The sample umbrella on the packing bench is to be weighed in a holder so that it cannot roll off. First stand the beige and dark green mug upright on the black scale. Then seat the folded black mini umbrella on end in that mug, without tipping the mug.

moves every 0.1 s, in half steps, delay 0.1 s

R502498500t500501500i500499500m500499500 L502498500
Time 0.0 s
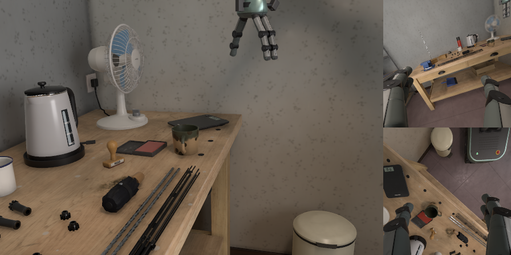C516 R536516488500600500551500414126t500425646i512574647m488574647e590439543 L626534305405507529530538587126t500575645i512426647m488426647e734492335

R496500500498500502500t500509500i500491500m500491500
R486500497493498507500t500509502i500498501m500498501e498500498
R473502492491498511500t500514504i500490503m500490503e502496502
R461504489487498517500t500502499i500497499m500497499e500510500
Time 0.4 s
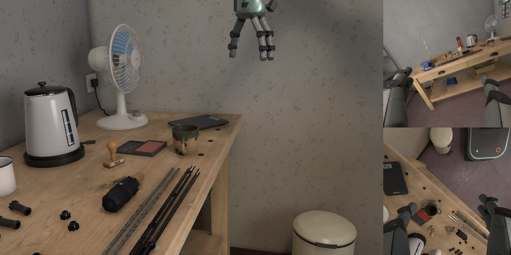C516 R533516487496600496552499415116t500435648i512568648m488568648e590440543 L626534305405507529530538587126t500575645i512426647m488426647e734492335

R451508484482496519500t500499498i500495499m500495499e506526501
R441506483480494522500t500497497i500501498m500501498e508530501
R437510487478494526500t500501499i500498499m500498499e506534499
R435506489478494526500t500505502i500496501m500496501e510538499
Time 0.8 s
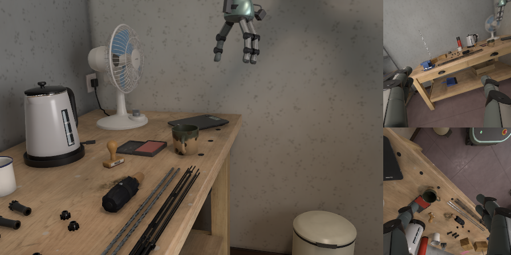C516 R520518483481597483555496417111t500435646i512563647m488563647e591446543 L626534305405507529530538588126t500575645i512426647m488426647e734492335

R432504498480494526500t500518502i500485502m500485502
R427504506480492526500t500505500i500497500m500497500
R424498520484488527500t500509500i500493500m500493500
R427496532488488523500t500490498i500507498m500507498
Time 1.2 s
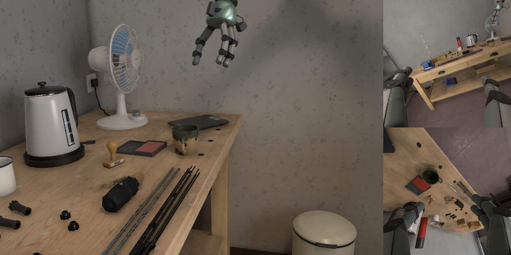C516 R505519484466588468561495421092t500446647i512555648m488555648e593454542 L626534305405507529530538587126t500575645i512426647m488426647e734492335

R437494535492488519500
R451494530495488516500i500507499m500507499
R470498520497490512500
R485500509499494508500
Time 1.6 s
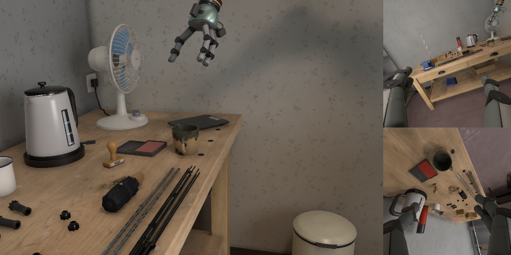C516 R493518490459582461569499427107t500437646i512561647m488561647e592461539 L626534305405507529530538587126t500575645i512426647m488426647e734492335

R496500504
R500500502
R502500502500500500500
R502498500
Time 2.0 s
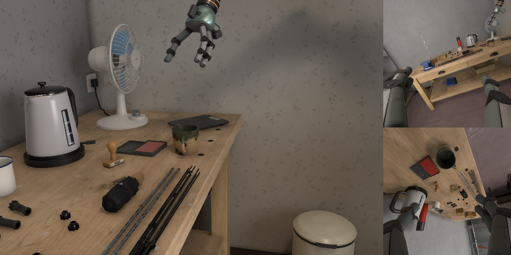C516 R493519490459582460569500428108t500437646i512562647m488562647e592462538 L626534305405507529530538587126t500575645i512426647m488426647e734492335

hold
R504500500 L502502500
R504510500e500514500 L502512500e500514500
R502524500e500528500 L502526500e500530500
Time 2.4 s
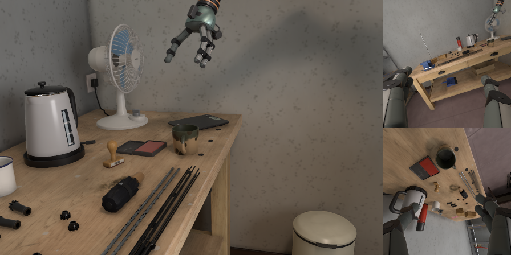C516 R493519490459582460569500428108t500437646i512562647m488562647e592463538 L626535305405507529530538587126t500575645i512426647m488426647e734493335

R502538500e500542500 L502538500e500542500
R502548500e500550498 L502546500e496548502
R502550500e500554496 L502550500e494550503
R502548500e500552496 L502550502e494550503
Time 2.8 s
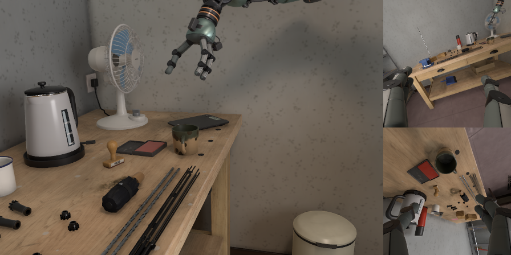C516 R493529490459582460569500428108t500437646i512562647m488562647e592473538 L626545305405507529530538587126t500575645i512426647m488426647e733503335

R502540500e500544500 L500542502e498544500
R502540500e500544500 L502542500e498544500
R502538500e500542500 L502538498e500542498
R502538500e500542500 L502538500e500540498
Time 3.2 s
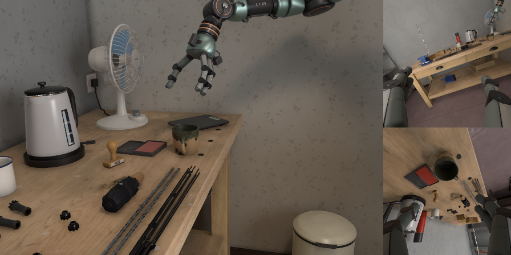C516 R493539490459582460569500428108t500437646i512562647m488562647e592482538 L626554305405507529530538587126t500575645i512426647m488426647e733512336

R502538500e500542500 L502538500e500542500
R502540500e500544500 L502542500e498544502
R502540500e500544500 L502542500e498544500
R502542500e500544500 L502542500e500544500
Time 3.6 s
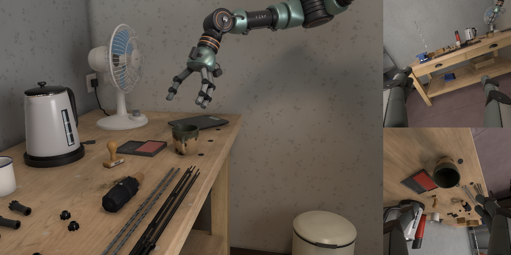C516 R493548490459582460569500428108t500437646i512562647m488562647e592491538 L626563305405507529530538587126t500575645i512426647m488426647e733521336

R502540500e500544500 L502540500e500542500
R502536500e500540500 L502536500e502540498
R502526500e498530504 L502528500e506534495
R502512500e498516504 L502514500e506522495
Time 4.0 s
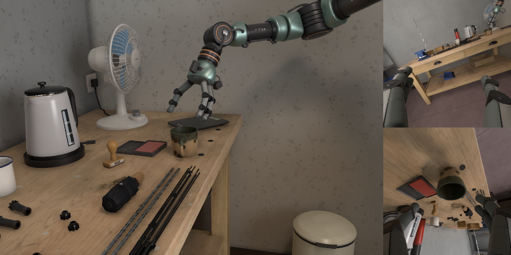C516 R493555490459582460569500428108t500437646i512562647m488562647e592499538 L626571305405507529530538587126t500575645i512426647m488426647e734529335

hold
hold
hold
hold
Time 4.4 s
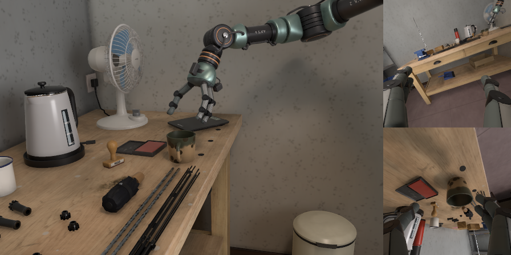C516 R493556490459582460569500428108t500437646i512562647m488562647e592499538 L626571305405507529530538587126t500575645i512426647m488426647e734530335

R502500498t500502500i500499500m500499500
R499502486t500507500i500495500m500495500
R497504470
R494510451t500504500i500495500m500495500
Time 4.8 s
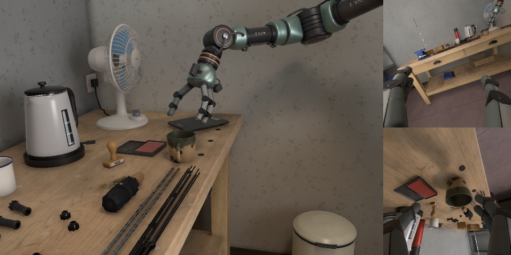C516 R492556487459582460569500428099t500442646i512558647m488558647e592503536 L626571305405507529530538587126t500575645i512426647m488426647e734530335

R491516439i500495500m500495500
R493532445i500495500m500495500
R495546461500500502500t500502500
R500552482t500503500
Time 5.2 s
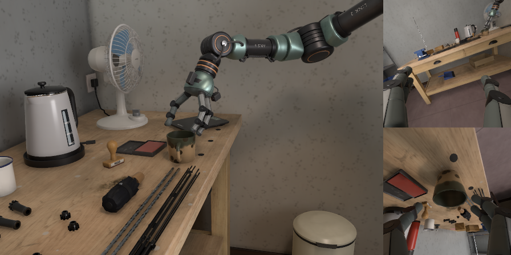C516 R490563476459582460569500428092t500444646i512553647m488553647e590516525 L626571305405507529530538587126t500575645i512426647m488426647e734530335

R501546494t500501500i500498500m500498500 L502498502
R502534500t500506500i500493500m500493500
R502524500t500501500i500498500m500498500
R502510502i500502500m500502500
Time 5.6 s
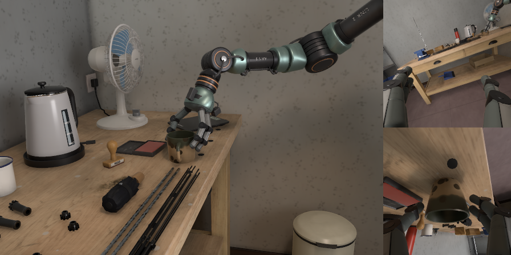C516 R490571476458582460569500428083t500448646i512548647m488548647e591520522 L626571305405507529530538587126t500575645i512426647m488426647e734530335

R502502502
hold
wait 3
R502496500
hold
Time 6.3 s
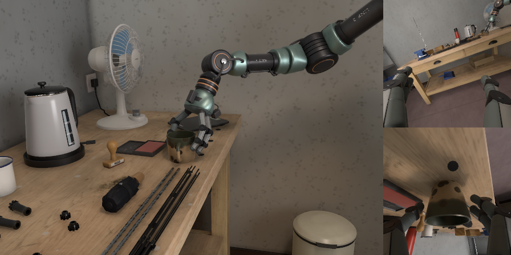C516 R490572476458582460569500428088t500447646i512552647m488552647e591520522 L626571305405507529530538587126t500575645i512426647m488426647e734530335

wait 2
Rt500506500i500495500m500495500
hold
Ri500495500m500495500
Ri500495500m500495500
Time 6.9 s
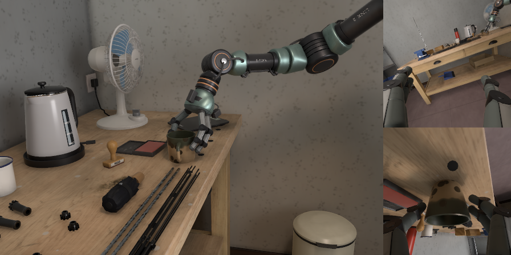C516 R490571476458582460569500428079t500452646i512548647m488548647e591520522 L626571305405507529530538587126t500575645i512426647m488426647e734530335

Ri500495500m500495500
Rt500502500i500495500m500495500
Rt500503500i500495500m500495500
Rt500503500i500495500m500495500
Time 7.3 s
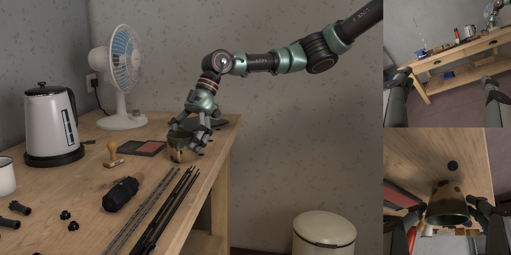C516 R490571476458582460569500428072t500454646i512542647m488542647e591520522 L626571305405507529530538587126t500575645i512426647m488426647e734530335

Rt500503500i500495500m500499500
Rt500499500i500495500m500501500
Rt500500499i500499500m500499500
Rt500513499i500492499m500490499
Rt500526496i500483497m500481497
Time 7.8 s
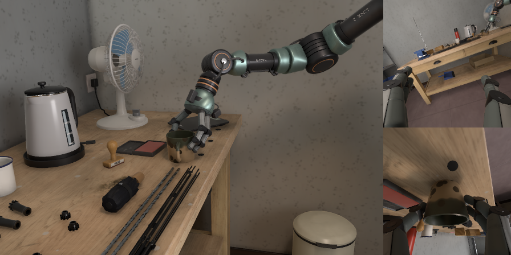C516 R490572476458582460569500428067t500455645i512538647m488540647e591520522 L626571305405507529530538587126t500575645i512426647m488426647e734530335

Rt500534492i500475494m500475495
Rm500475495
Rt500534491i500473494m500472494
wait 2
R502480502
R502460504500498500500
R500442520498498500500
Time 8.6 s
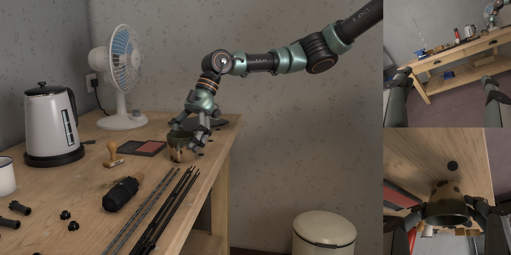C516 R490570476459582460569500428064t500458645i512537646m488539646e591519523 L626571305405507529530538587126t500575645i512426647m488426647e734530335

R501436540
R502448568498500500500
R500464590498498500500
R499482604498498498500
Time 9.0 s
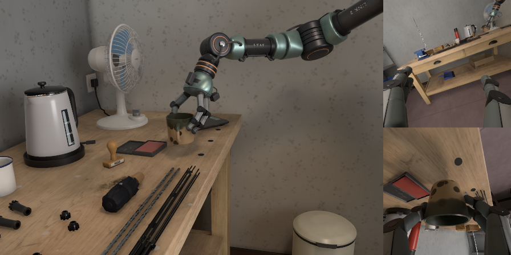C516 R490559486459582459570499428064t500458645i512537646m488539646e591506534 L626571305405507529530538587126t500575645i512426647m488426647e734530335

R499492608498500498500
R501500604
R503500605500502500500
R509500603
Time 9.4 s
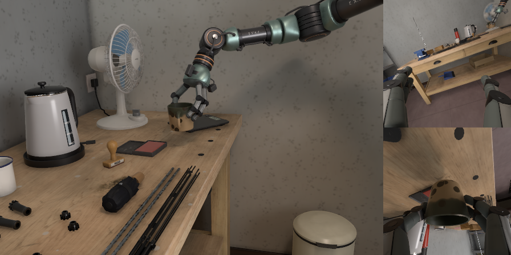C516 R490559508460582458570497429064t500458645i512537646m488539646e592496539 L626571305405507529530538587126t500575645i512426647m488426647e734530335

R511498605500502500500
R515496606500504500500
R517494604502504500500
R522492602
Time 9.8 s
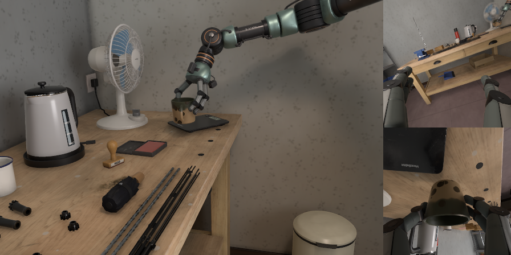C516 R492559530460582459569497427064t500458645i512537646m488539646e592491542 L626571305405507529530538587126t500575645i512426647m488426647e734530335

R526492600502504500500
R527496587504504502500
R525502566504504502500
R518506544
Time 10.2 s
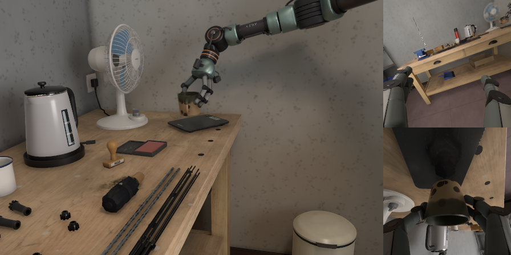C516 R497559550458582461567499426064t500458645i512537646m488539646e592490542 L626571306405507529530538587126t500575645i512426647m488426647e734530335

R512508523502504500500
R505504510
hold
R502494500500500502500
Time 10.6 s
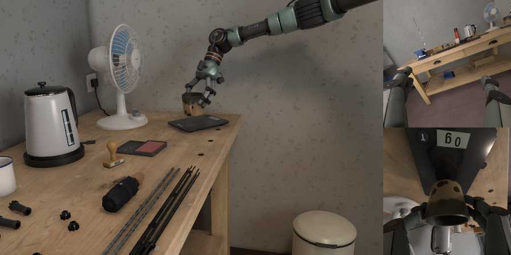C516 R499561555457582463565500424064t500458645i512537646m488539646e592491542 L626571305405507529530538587126t500575645i512426647m488426647e734530335

hold
hold
hold
hold
R504494498
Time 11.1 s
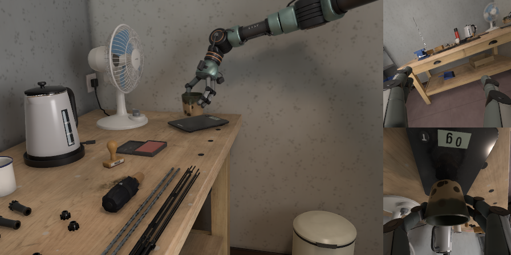C516 R499561555457582463565500424064t500458645i512537646m488539646e592490542 L626571306405507529530538587126t500575645i512426647m488426647e734530335

R504494496
hold
hold
hold
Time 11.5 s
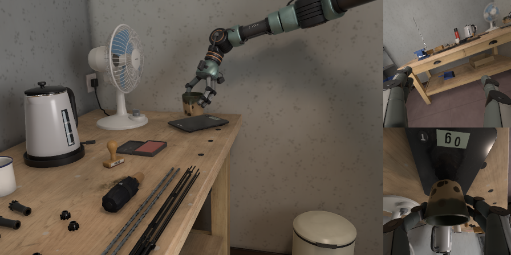C516 R499560554457582463565500424064t500458645i512537646m488539646e593489543 L626571305405507529530538587126t500575645i512426647m488426647e734530335

R502508500
R502520500
R502528500
R502526500
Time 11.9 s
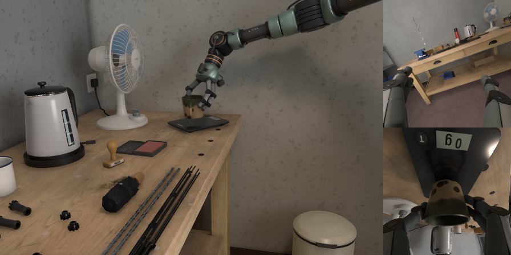C516 R499565554457582463565500424064t500458645i512537646m488539646e592494540 L626571305405507529530538587126t500575645i512426647m488426647e734530335

R502518500
R504510498
R504502500
hold
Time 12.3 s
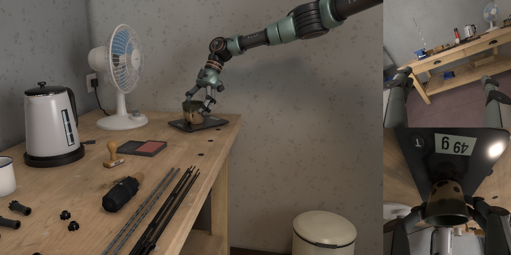C516 R499568554457582463566500424064t500458645i512537646m488539646e591497538 L626571305405507529530538587126t500575645i512426647m488426647e734530335

hold
hold
R500500498t500517498i500486498m500486498
Rt500501500i500499500m500500501
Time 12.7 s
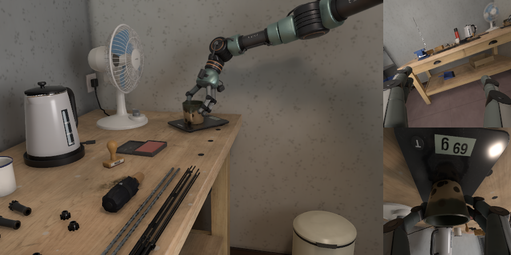C516 R499568554457582463565500424064t500458645i512538646m488539646e590497538 L626571305405507529530538587126t500575645i512426647m488426647e734530335

R502500500t500499500i500501500m500501500
Rt500498500i500503500m500503500
Rt500497500i500504500m500504500
Rt500493500i500510500m500508500
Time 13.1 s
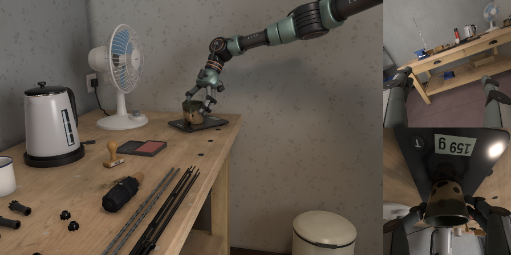C516 R499568554457582463565500424072t500453645i512541646m488543647e590498538 L626571305405507529530538587126t500575645i512426647m488426647e734530335

Rt500489500i500513500m500511500
Rt500493500
hold
hold
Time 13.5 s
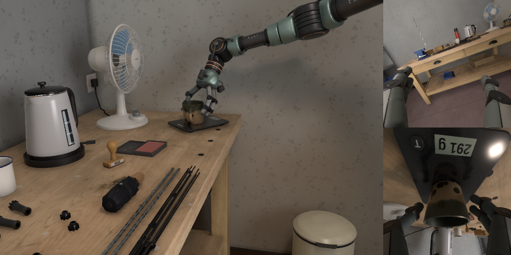C516 R499568554457582463565500424090t500445645i512552646m488552647e590498538 L626571305405507529530538587126t500575645i512426647m488426647e734530335

hold
hold
hold
hold
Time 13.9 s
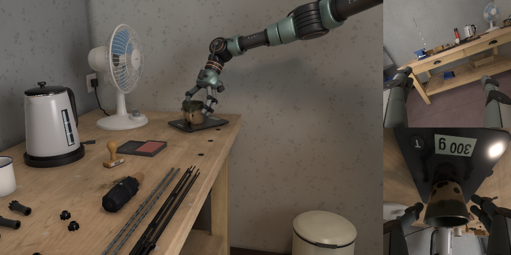C516 R499568554457582463565500424091t500445645i512553646m488553647e590498538 L626571305405507529530538587126t500575645i512426647m488426647e734530335

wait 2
R496482496496502502500t500502500i500498500m500498500
R487464491490506501500
R477448482486510503500
R468438471482514504500
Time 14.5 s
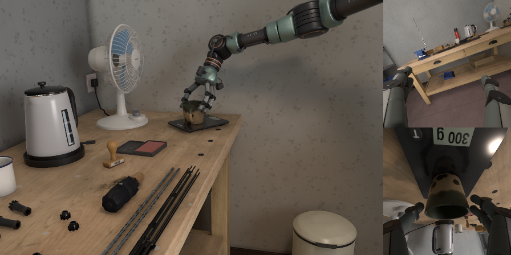C516 R496562552454579460562496422087t500447645i512552646m488551647e590496538 L626571305405507529530538587126t500575645i512426647m488426647e734530335

R463440459475518506500
R456444446471522508500
R459460438469522507500
R463472435469522507500
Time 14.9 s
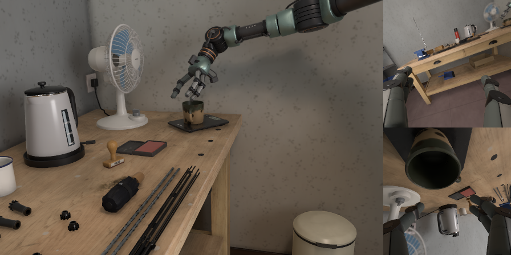C516 R487551542445569453551483416087t500447645i512551646m488551647e591493540 L626571305405507529530538587126t500575645i512426647m488426647e734530335

R469486433469522505500
R475496434469522505500
R481506436469522505500
R487514437470524503500
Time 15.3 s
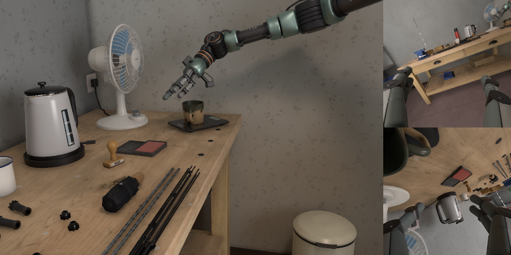C516 R480550528434556449538466414087t500447645i512551646m488551647e593494541 L626571305405507529530538587126t500575645i512426647m488426647e734530335

R493516441470524503500
R497518440470524503500
R499518442470524501500
R501516438470524501500
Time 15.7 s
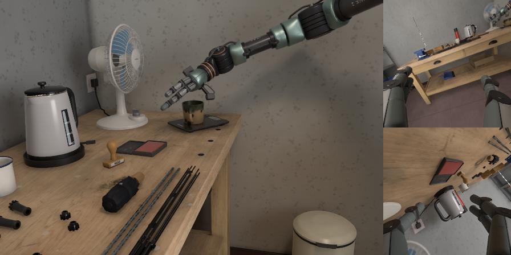C516 R479554515425544451524448418087t500447645i512551646m488551647e597499542 L626571305405507529530538587126t500575645i512426647m488426647e734530335

R505512438470524501500
R507508440472524502500
R507506440472524500500
R507504438472524498500
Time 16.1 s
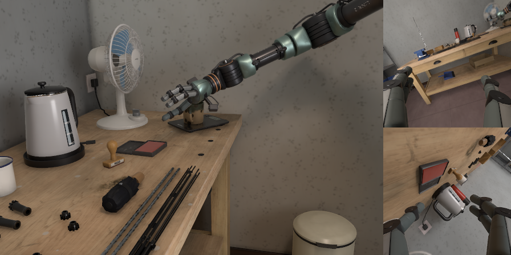C516 R479557503416533457510432428087t500447645i512551646m488551647e600506540 L626571305405507529530538587126t500575645i512426647m488426647e734530335

R507502440472526496500
R507502440474526494500
R507498438475526492500
R507496438473524488500
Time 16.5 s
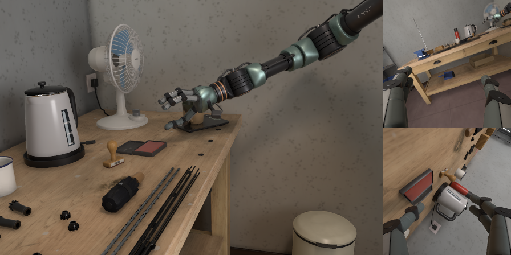C516 R480557490410530468494419442087t500447645i512551646m488551647e603515536 L626571305405507529530538587126t500575645i512426647m488426647e734530335

R505496436475522486500
R502496434475522484500
R500496432476520480500
R498494432476518478500
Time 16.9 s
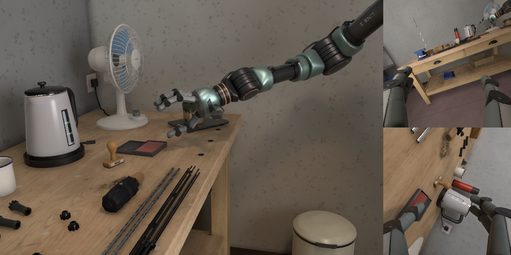C516 R480557477410536476476412460087t500447645i512551646m488551647e603525526 L626571305405507529530538587126t500575645i512426647m488426647e734530335

R494492433476518476500
R491492435476516476500
R491494437478514474500
R489494437476514474500
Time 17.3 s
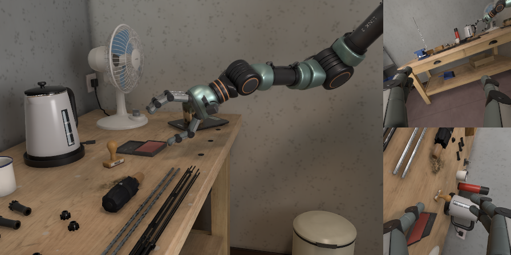C516 R478556463414548479456412479087t500447645i512551646m488551647e598533512 L626571305405507529530538587126t500575645i512426647m488426647e734530335

R489492437476514472500
R489494439478512472500
R489498443478512472500
R491500443478512470500
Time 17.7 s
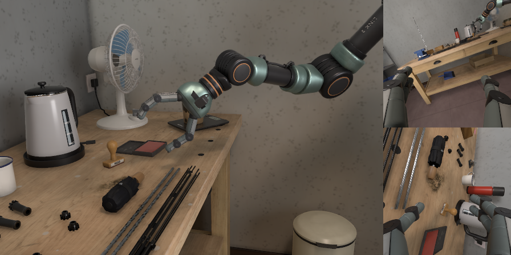C516 R476556450423560478438421498087t500447645i512551646m488551647e591534497 L626571305405507529530538587126t500575645i512426647m488426647e734530335

R491504445478512470500
R492506447478510470500
R492512451478510472500
R494512455478510472500
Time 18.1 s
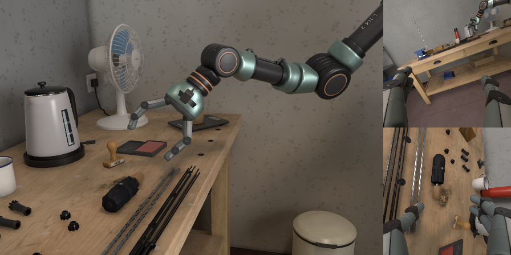C516 R474558438436572473424437515087t500447645i512551646m488551647e583531484 L626571305405507529530538587126t500575645i512426647m488426647e734530335

R495514461482510474500
R498512472486508481500
R500510482491506487500
R499506490495502492500
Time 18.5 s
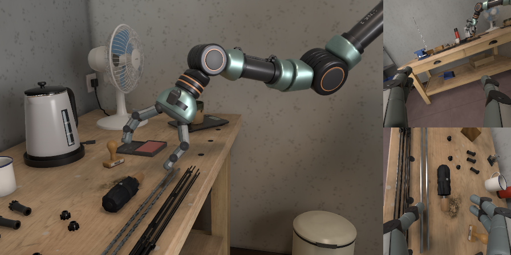C516 R473561431445577469417451526087t500447645i512551646m488551647e579527478 L626572305405507529530538587126t500575645i512426647m488426647e734530335

R500502496496500496500
hold
R502498502
hold
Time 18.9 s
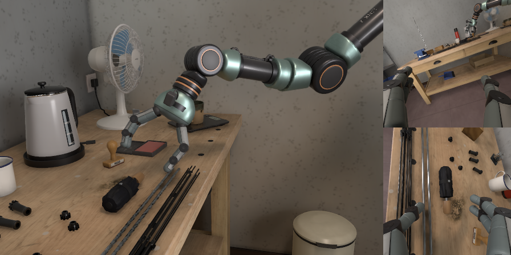C516 R473562431447578467416453527087t500447645i512551646m488551647e578527477 L626571305405507529530538587126t500575645i512426647m488426647e734530335

hold
hold
R500498502
R500500504
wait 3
R494508496t500507500i500491500m500492500
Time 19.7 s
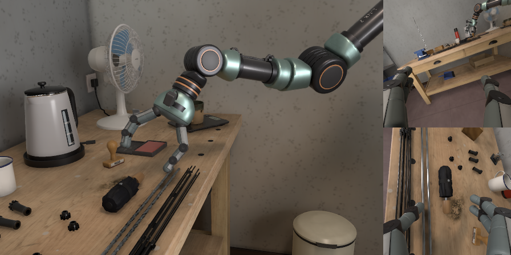C516 R473562431447578467416453527087t500447645i512551646m488551647e578527477 L626571305405507529530538587126t500575645i512426647m488426647e734530335

R485522491t500511500i500487500m500488500
R473538484t500510500i500488500m500488500
R468544479t500507500i500495500m500495500
R472540480t500505500i500496500m500495500
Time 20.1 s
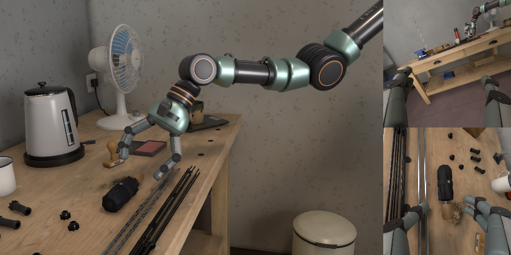C516 R468569428447578467416454527064t500458645i512539646m488540647e575522471 L626571305405507529530538587126t500575645i512426647m488426647e734530335

R479530486t500496500i500497500
R487520493t500503500i500492500m500492499
R492512495i500499500m500499500
R498504498t500508500i500497500m500497500
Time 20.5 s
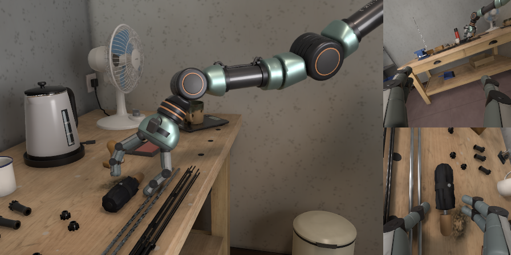C516 R464575425447578467416453527056t500461645i512534646m488534646e571516466 L626571305405507529530538587126t500575645i512426647m488426647e734530335

Rt500502500i500502500m500502500
Ri500502500m500502500
hold
Rt500504500i500496500m500496500
Rt500505500m500495500
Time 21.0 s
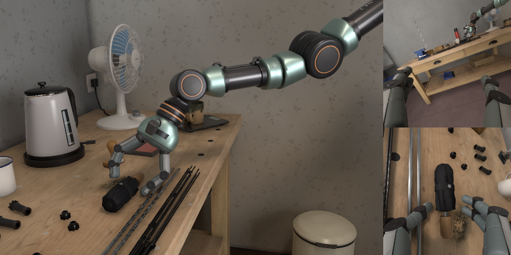C516 R464575425447578467416453527054t500464645i512535646m488535647e571516466 L626571305405507529530538587126t500575645i512426647m488426647e734530335

Ri500495500m500495500
Rt500505500i500495500m500495500
Rt500505500i500495500m500495500
Rt500505500i500495500m500495500
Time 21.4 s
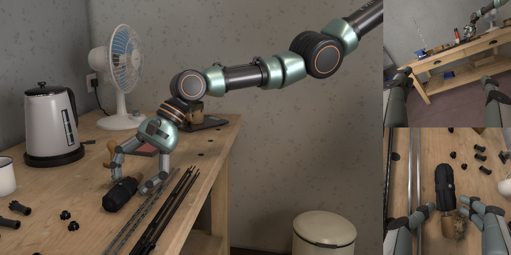C516 R464575425447578467416453527042t500470645i512529647m488529647e571516466 L626571305405507529530538587126t500575645i512426647m488426647e734530335

Rt500505500i500495500m500495500
Rt500499500i500495500m500500499
Rt500499500i500495500m500501500
Ri500495500
Rt500513497i500493498m500491498
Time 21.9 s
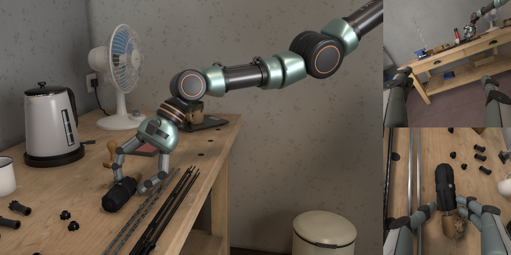C516 R464575425447578467416453527039t500470646i512524647m488529647e571516466 L626571305405507529530538587126t500575645i512426647m488426647e734530335

Rt500525492i500485495m500482495
Rt500532486i500478491m500476492
Ri500477491
Rt500530487i500476491m500475492
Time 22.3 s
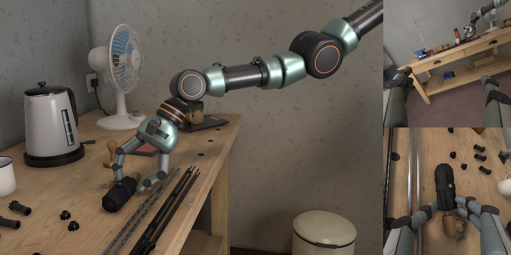C516 R464575425447578468416453527033t500475645i512523647m488527646e571516466 L626571305405507529530538587126t500575645i512426647m488426647e734530335

Ri500476490
hold
R502494500
R502480502
R500460502502500500500
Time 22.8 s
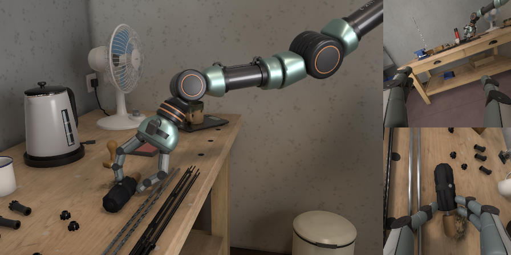C516 R464574425447578468416453526033t500475645i512523646m488527646e571516466 L626572305405507529530538587126t500575645i512426647m488426647e734530335

R501436506508500501500
R505418512516500501500
R511408531524498500500
R516408551532498499500
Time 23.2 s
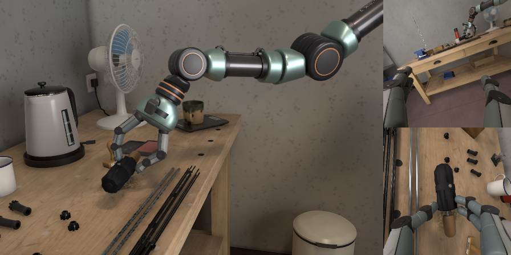C516 R465559428447581476415451521033t500475645i512523646m488526646e571517468 L626571305405507529530538587126t500575645i512426647m488426647e734530335

R520420572536498497500
R523438584538498497500
R526452597538496497500
R528464599539496495500
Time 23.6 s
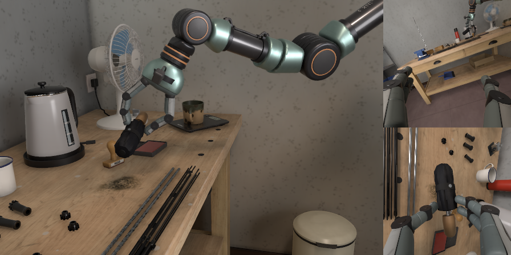C516 R469546445449586497414449506033t500475645i512523646m488526646e571518473 L626571305405507529530538587126t500575645i512426647m488426647e734530335

R529472607539498495500
R529478605539498495500
R528484603537498493500
R528484603537498493500
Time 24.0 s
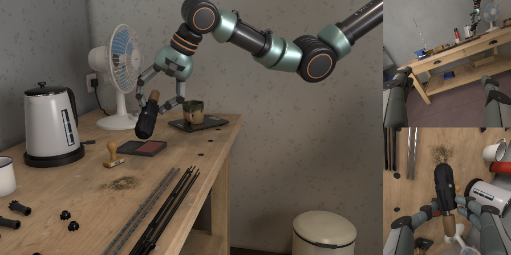C516 R475541467452585520412453491033t500475645i512523646m488526646e573520482 L626571305405507529530538587126t500575645i512426647m488426647e734530335

R529484607539498493500
R529482607539496493500
R527482605537498491500
R527484605537498491500
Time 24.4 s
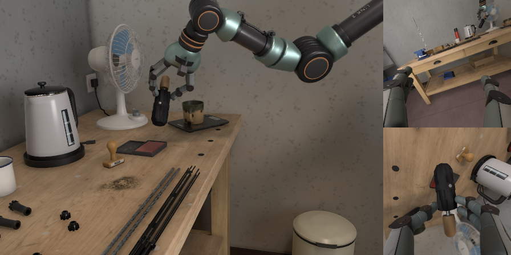C516 R481538489456580541410462477033t500475645i512523646m488526646e575521492 L626571305405507529530538587126t500575645i512426647m488426647e734530335

R529484605539500491500
R530484603537500491500
R529484605537500489500
R530484603537498489500
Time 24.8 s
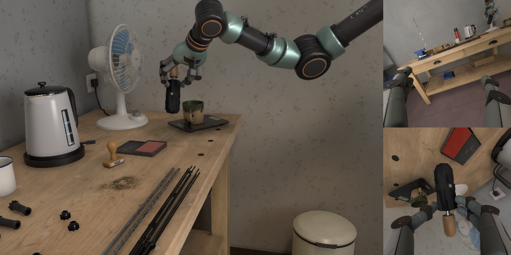C516 R488535514461567564408479467033t500475645i512523646m488526646e579521505 L626571305405507529530538587126t500575645i512426647m488426647e734530335

R529486605537500489500
R530486603535500489500
R529488605533502489500
R528488603531502491500
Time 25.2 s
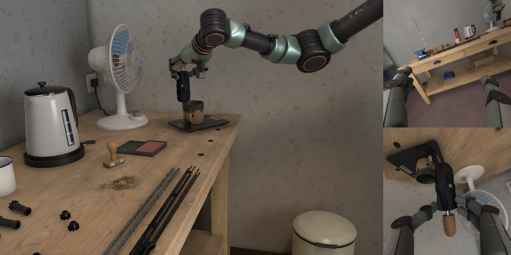C516 R493532533466554577407493464033t500475645i512523646m488526646e585517519 L626571305405507529530538587126t500575645i512426647m488426647e734530335

R526492593521502494500
R522498570510500497500
R514504545
R510508527
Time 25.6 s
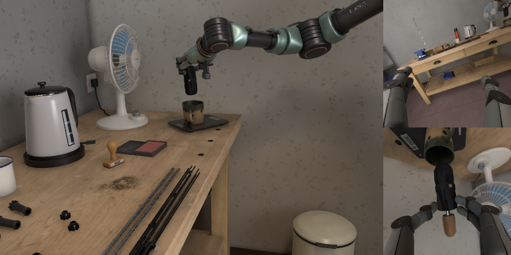C516 R497532549468547582407500463033t500475645i512523646m488526646e590509531 L626571306405507529530538587126t500575645i512426647m488426647e734530335

R505504510
hold
hold
hold
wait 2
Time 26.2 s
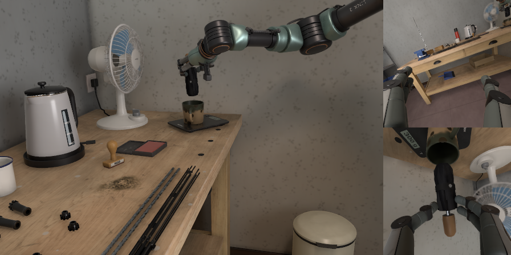C516 R497533551468547582407500464033t500475645i512523646m488526646e590508532 L626571305405507529530538587126t500575645i512426647m488426647e734530335

R504496498t500528488i500475490m500475491
hold
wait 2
R502512500
R500532500
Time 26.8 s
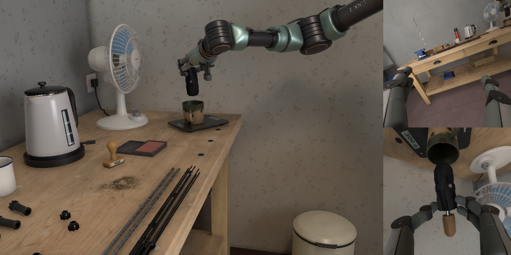C516 R498533550468547582407500464033t500475645i512523646m488526646e590508532 L626571305405507529530538587126t500575645i512426647m488426647e734530335

R500556500
R500568500
R502564500
R504552498
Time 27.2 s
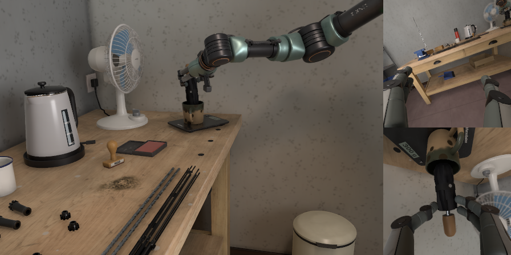C516 R497546551468547582407500464033t500475645i512523646m488526646e592516527 L626571305405507529530538587126t500575645i512426647m488426647e734530335

R504540498
R502530500
R502518500
R502510500
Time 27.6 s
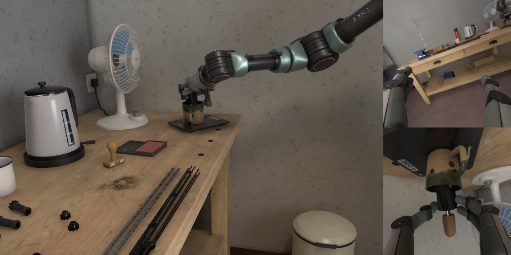C516 R497554550468547582407500464033t500475645i512523646m488526646e592520524 L626571305405507529530538587126t500575645i512426647m488426647e734530335

R502504500
hold
hold
hold
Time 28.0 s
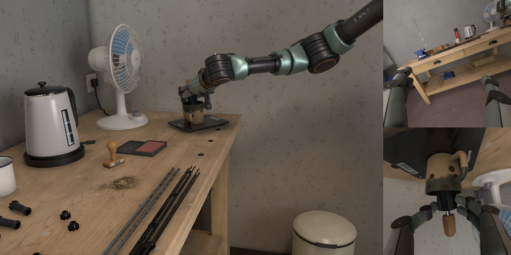C516 R497555550468547582407500464033t500475645i512523646m488526646e593521523 L626571305405507529530538587126t500575645i512426647m488426647e734530335

Rt500515496i500487496m500487497
Rt500501500i500499500m500499500
Rt500499500i500501500m500501500
Rt500498500i500503500m500503500
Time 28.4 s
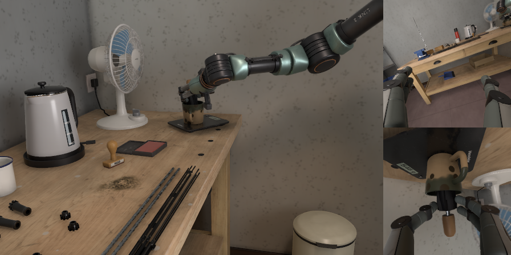C516 R497555550468547582407500464036t500473645i512523647m488527647e593521523 L626571305405507529530538587126t500575645i512426647m488426647e734530335

Rt500497500i500504500m500504500
Rt500493500i500510500m500508500
Rt500492500i500510500
Rt500495500i500507500m500504500
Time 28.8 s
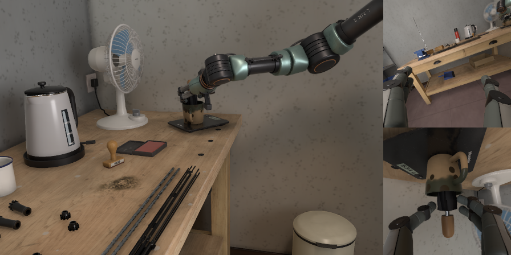C516 R497556550468547582407500464047t500468645i512530647m488533647e593521523 L626571305405507529530538587126t500575645i512426647m488426647e734530335

hold
Rt500499500
hold
hold
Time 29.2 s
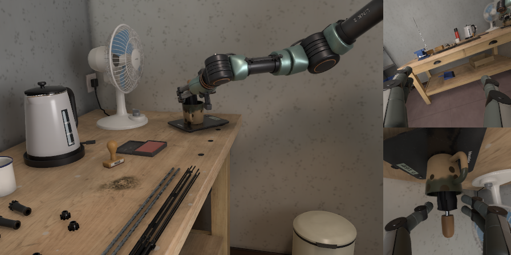C516 R497556550468547582407500464054t500464645i512535647m488535647e593521523 L626571305405507529530538587126t500575645i512426647m488426647e734530335

R507488491t500492500i500508500m500508500
R512478479t500483500i500517500m500516500
R515466465t500479500i500522500m500521500
R520458455
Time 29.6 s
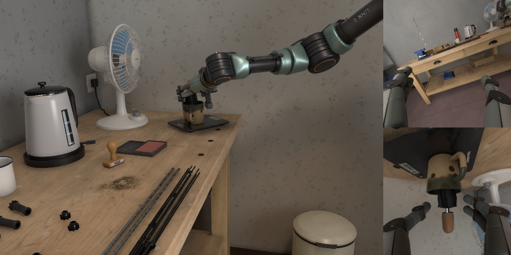C516 R499553547468547582407500464076t500453646i512546647m488546647e593520524 L626571305405507529530538587126t500575645i512426647m488426647e734530335

R522450448
R525446444
R522448448
R519460459
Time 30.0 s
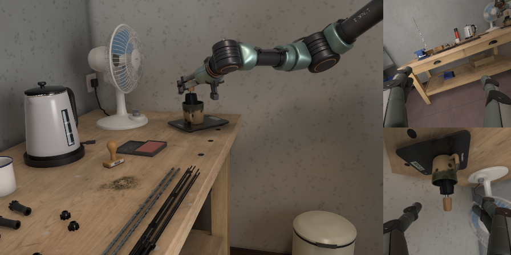C516 R503543536467547582407499463099t500442646i512558647m488557647e593520524 L626571305405507529530538587126t500575645i512426647m488426647e734530335

R514472471
R509482483
R505490492
hold
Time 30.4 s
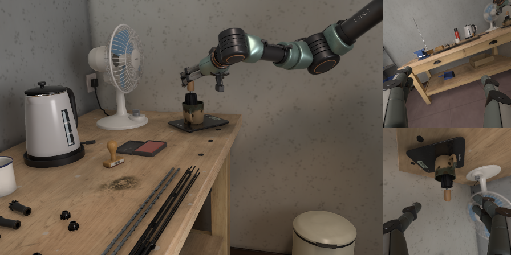C516 R505538531468547582407500464099t500441645i512558647m488557647e592521522 L626571305405507529530538587126t500575645i512426647m488426647e734530335

hold
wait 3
R500500502
hold
hold
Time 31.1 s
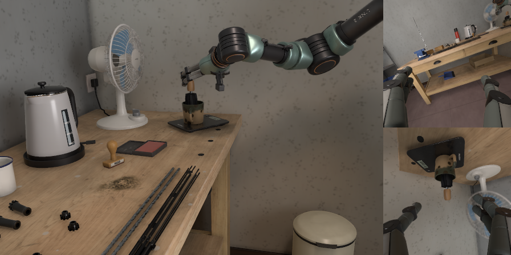C516 R505538531468547582407500464099t500441645i512558647m488557647e592521522 L626571305405507529530538587126t500575645i512426647m488426647e734530335

hold
hold
hold
hold
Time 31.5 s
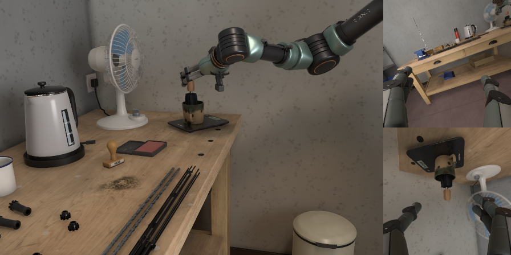C516 R505538531468547582407500464099t500441645i512558647m488557647e592521522 L626571305405507529530538587126t500575645i512426647m488426647e734530335

hold
hold
hold
hold
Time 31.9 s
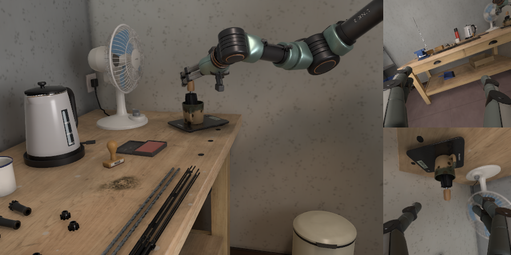C516 R505538531468547582407500464099t500441645i512558647m488557647e592521522 L626571305405507529530538587126t500575645i512426647m488426647e734530335

done
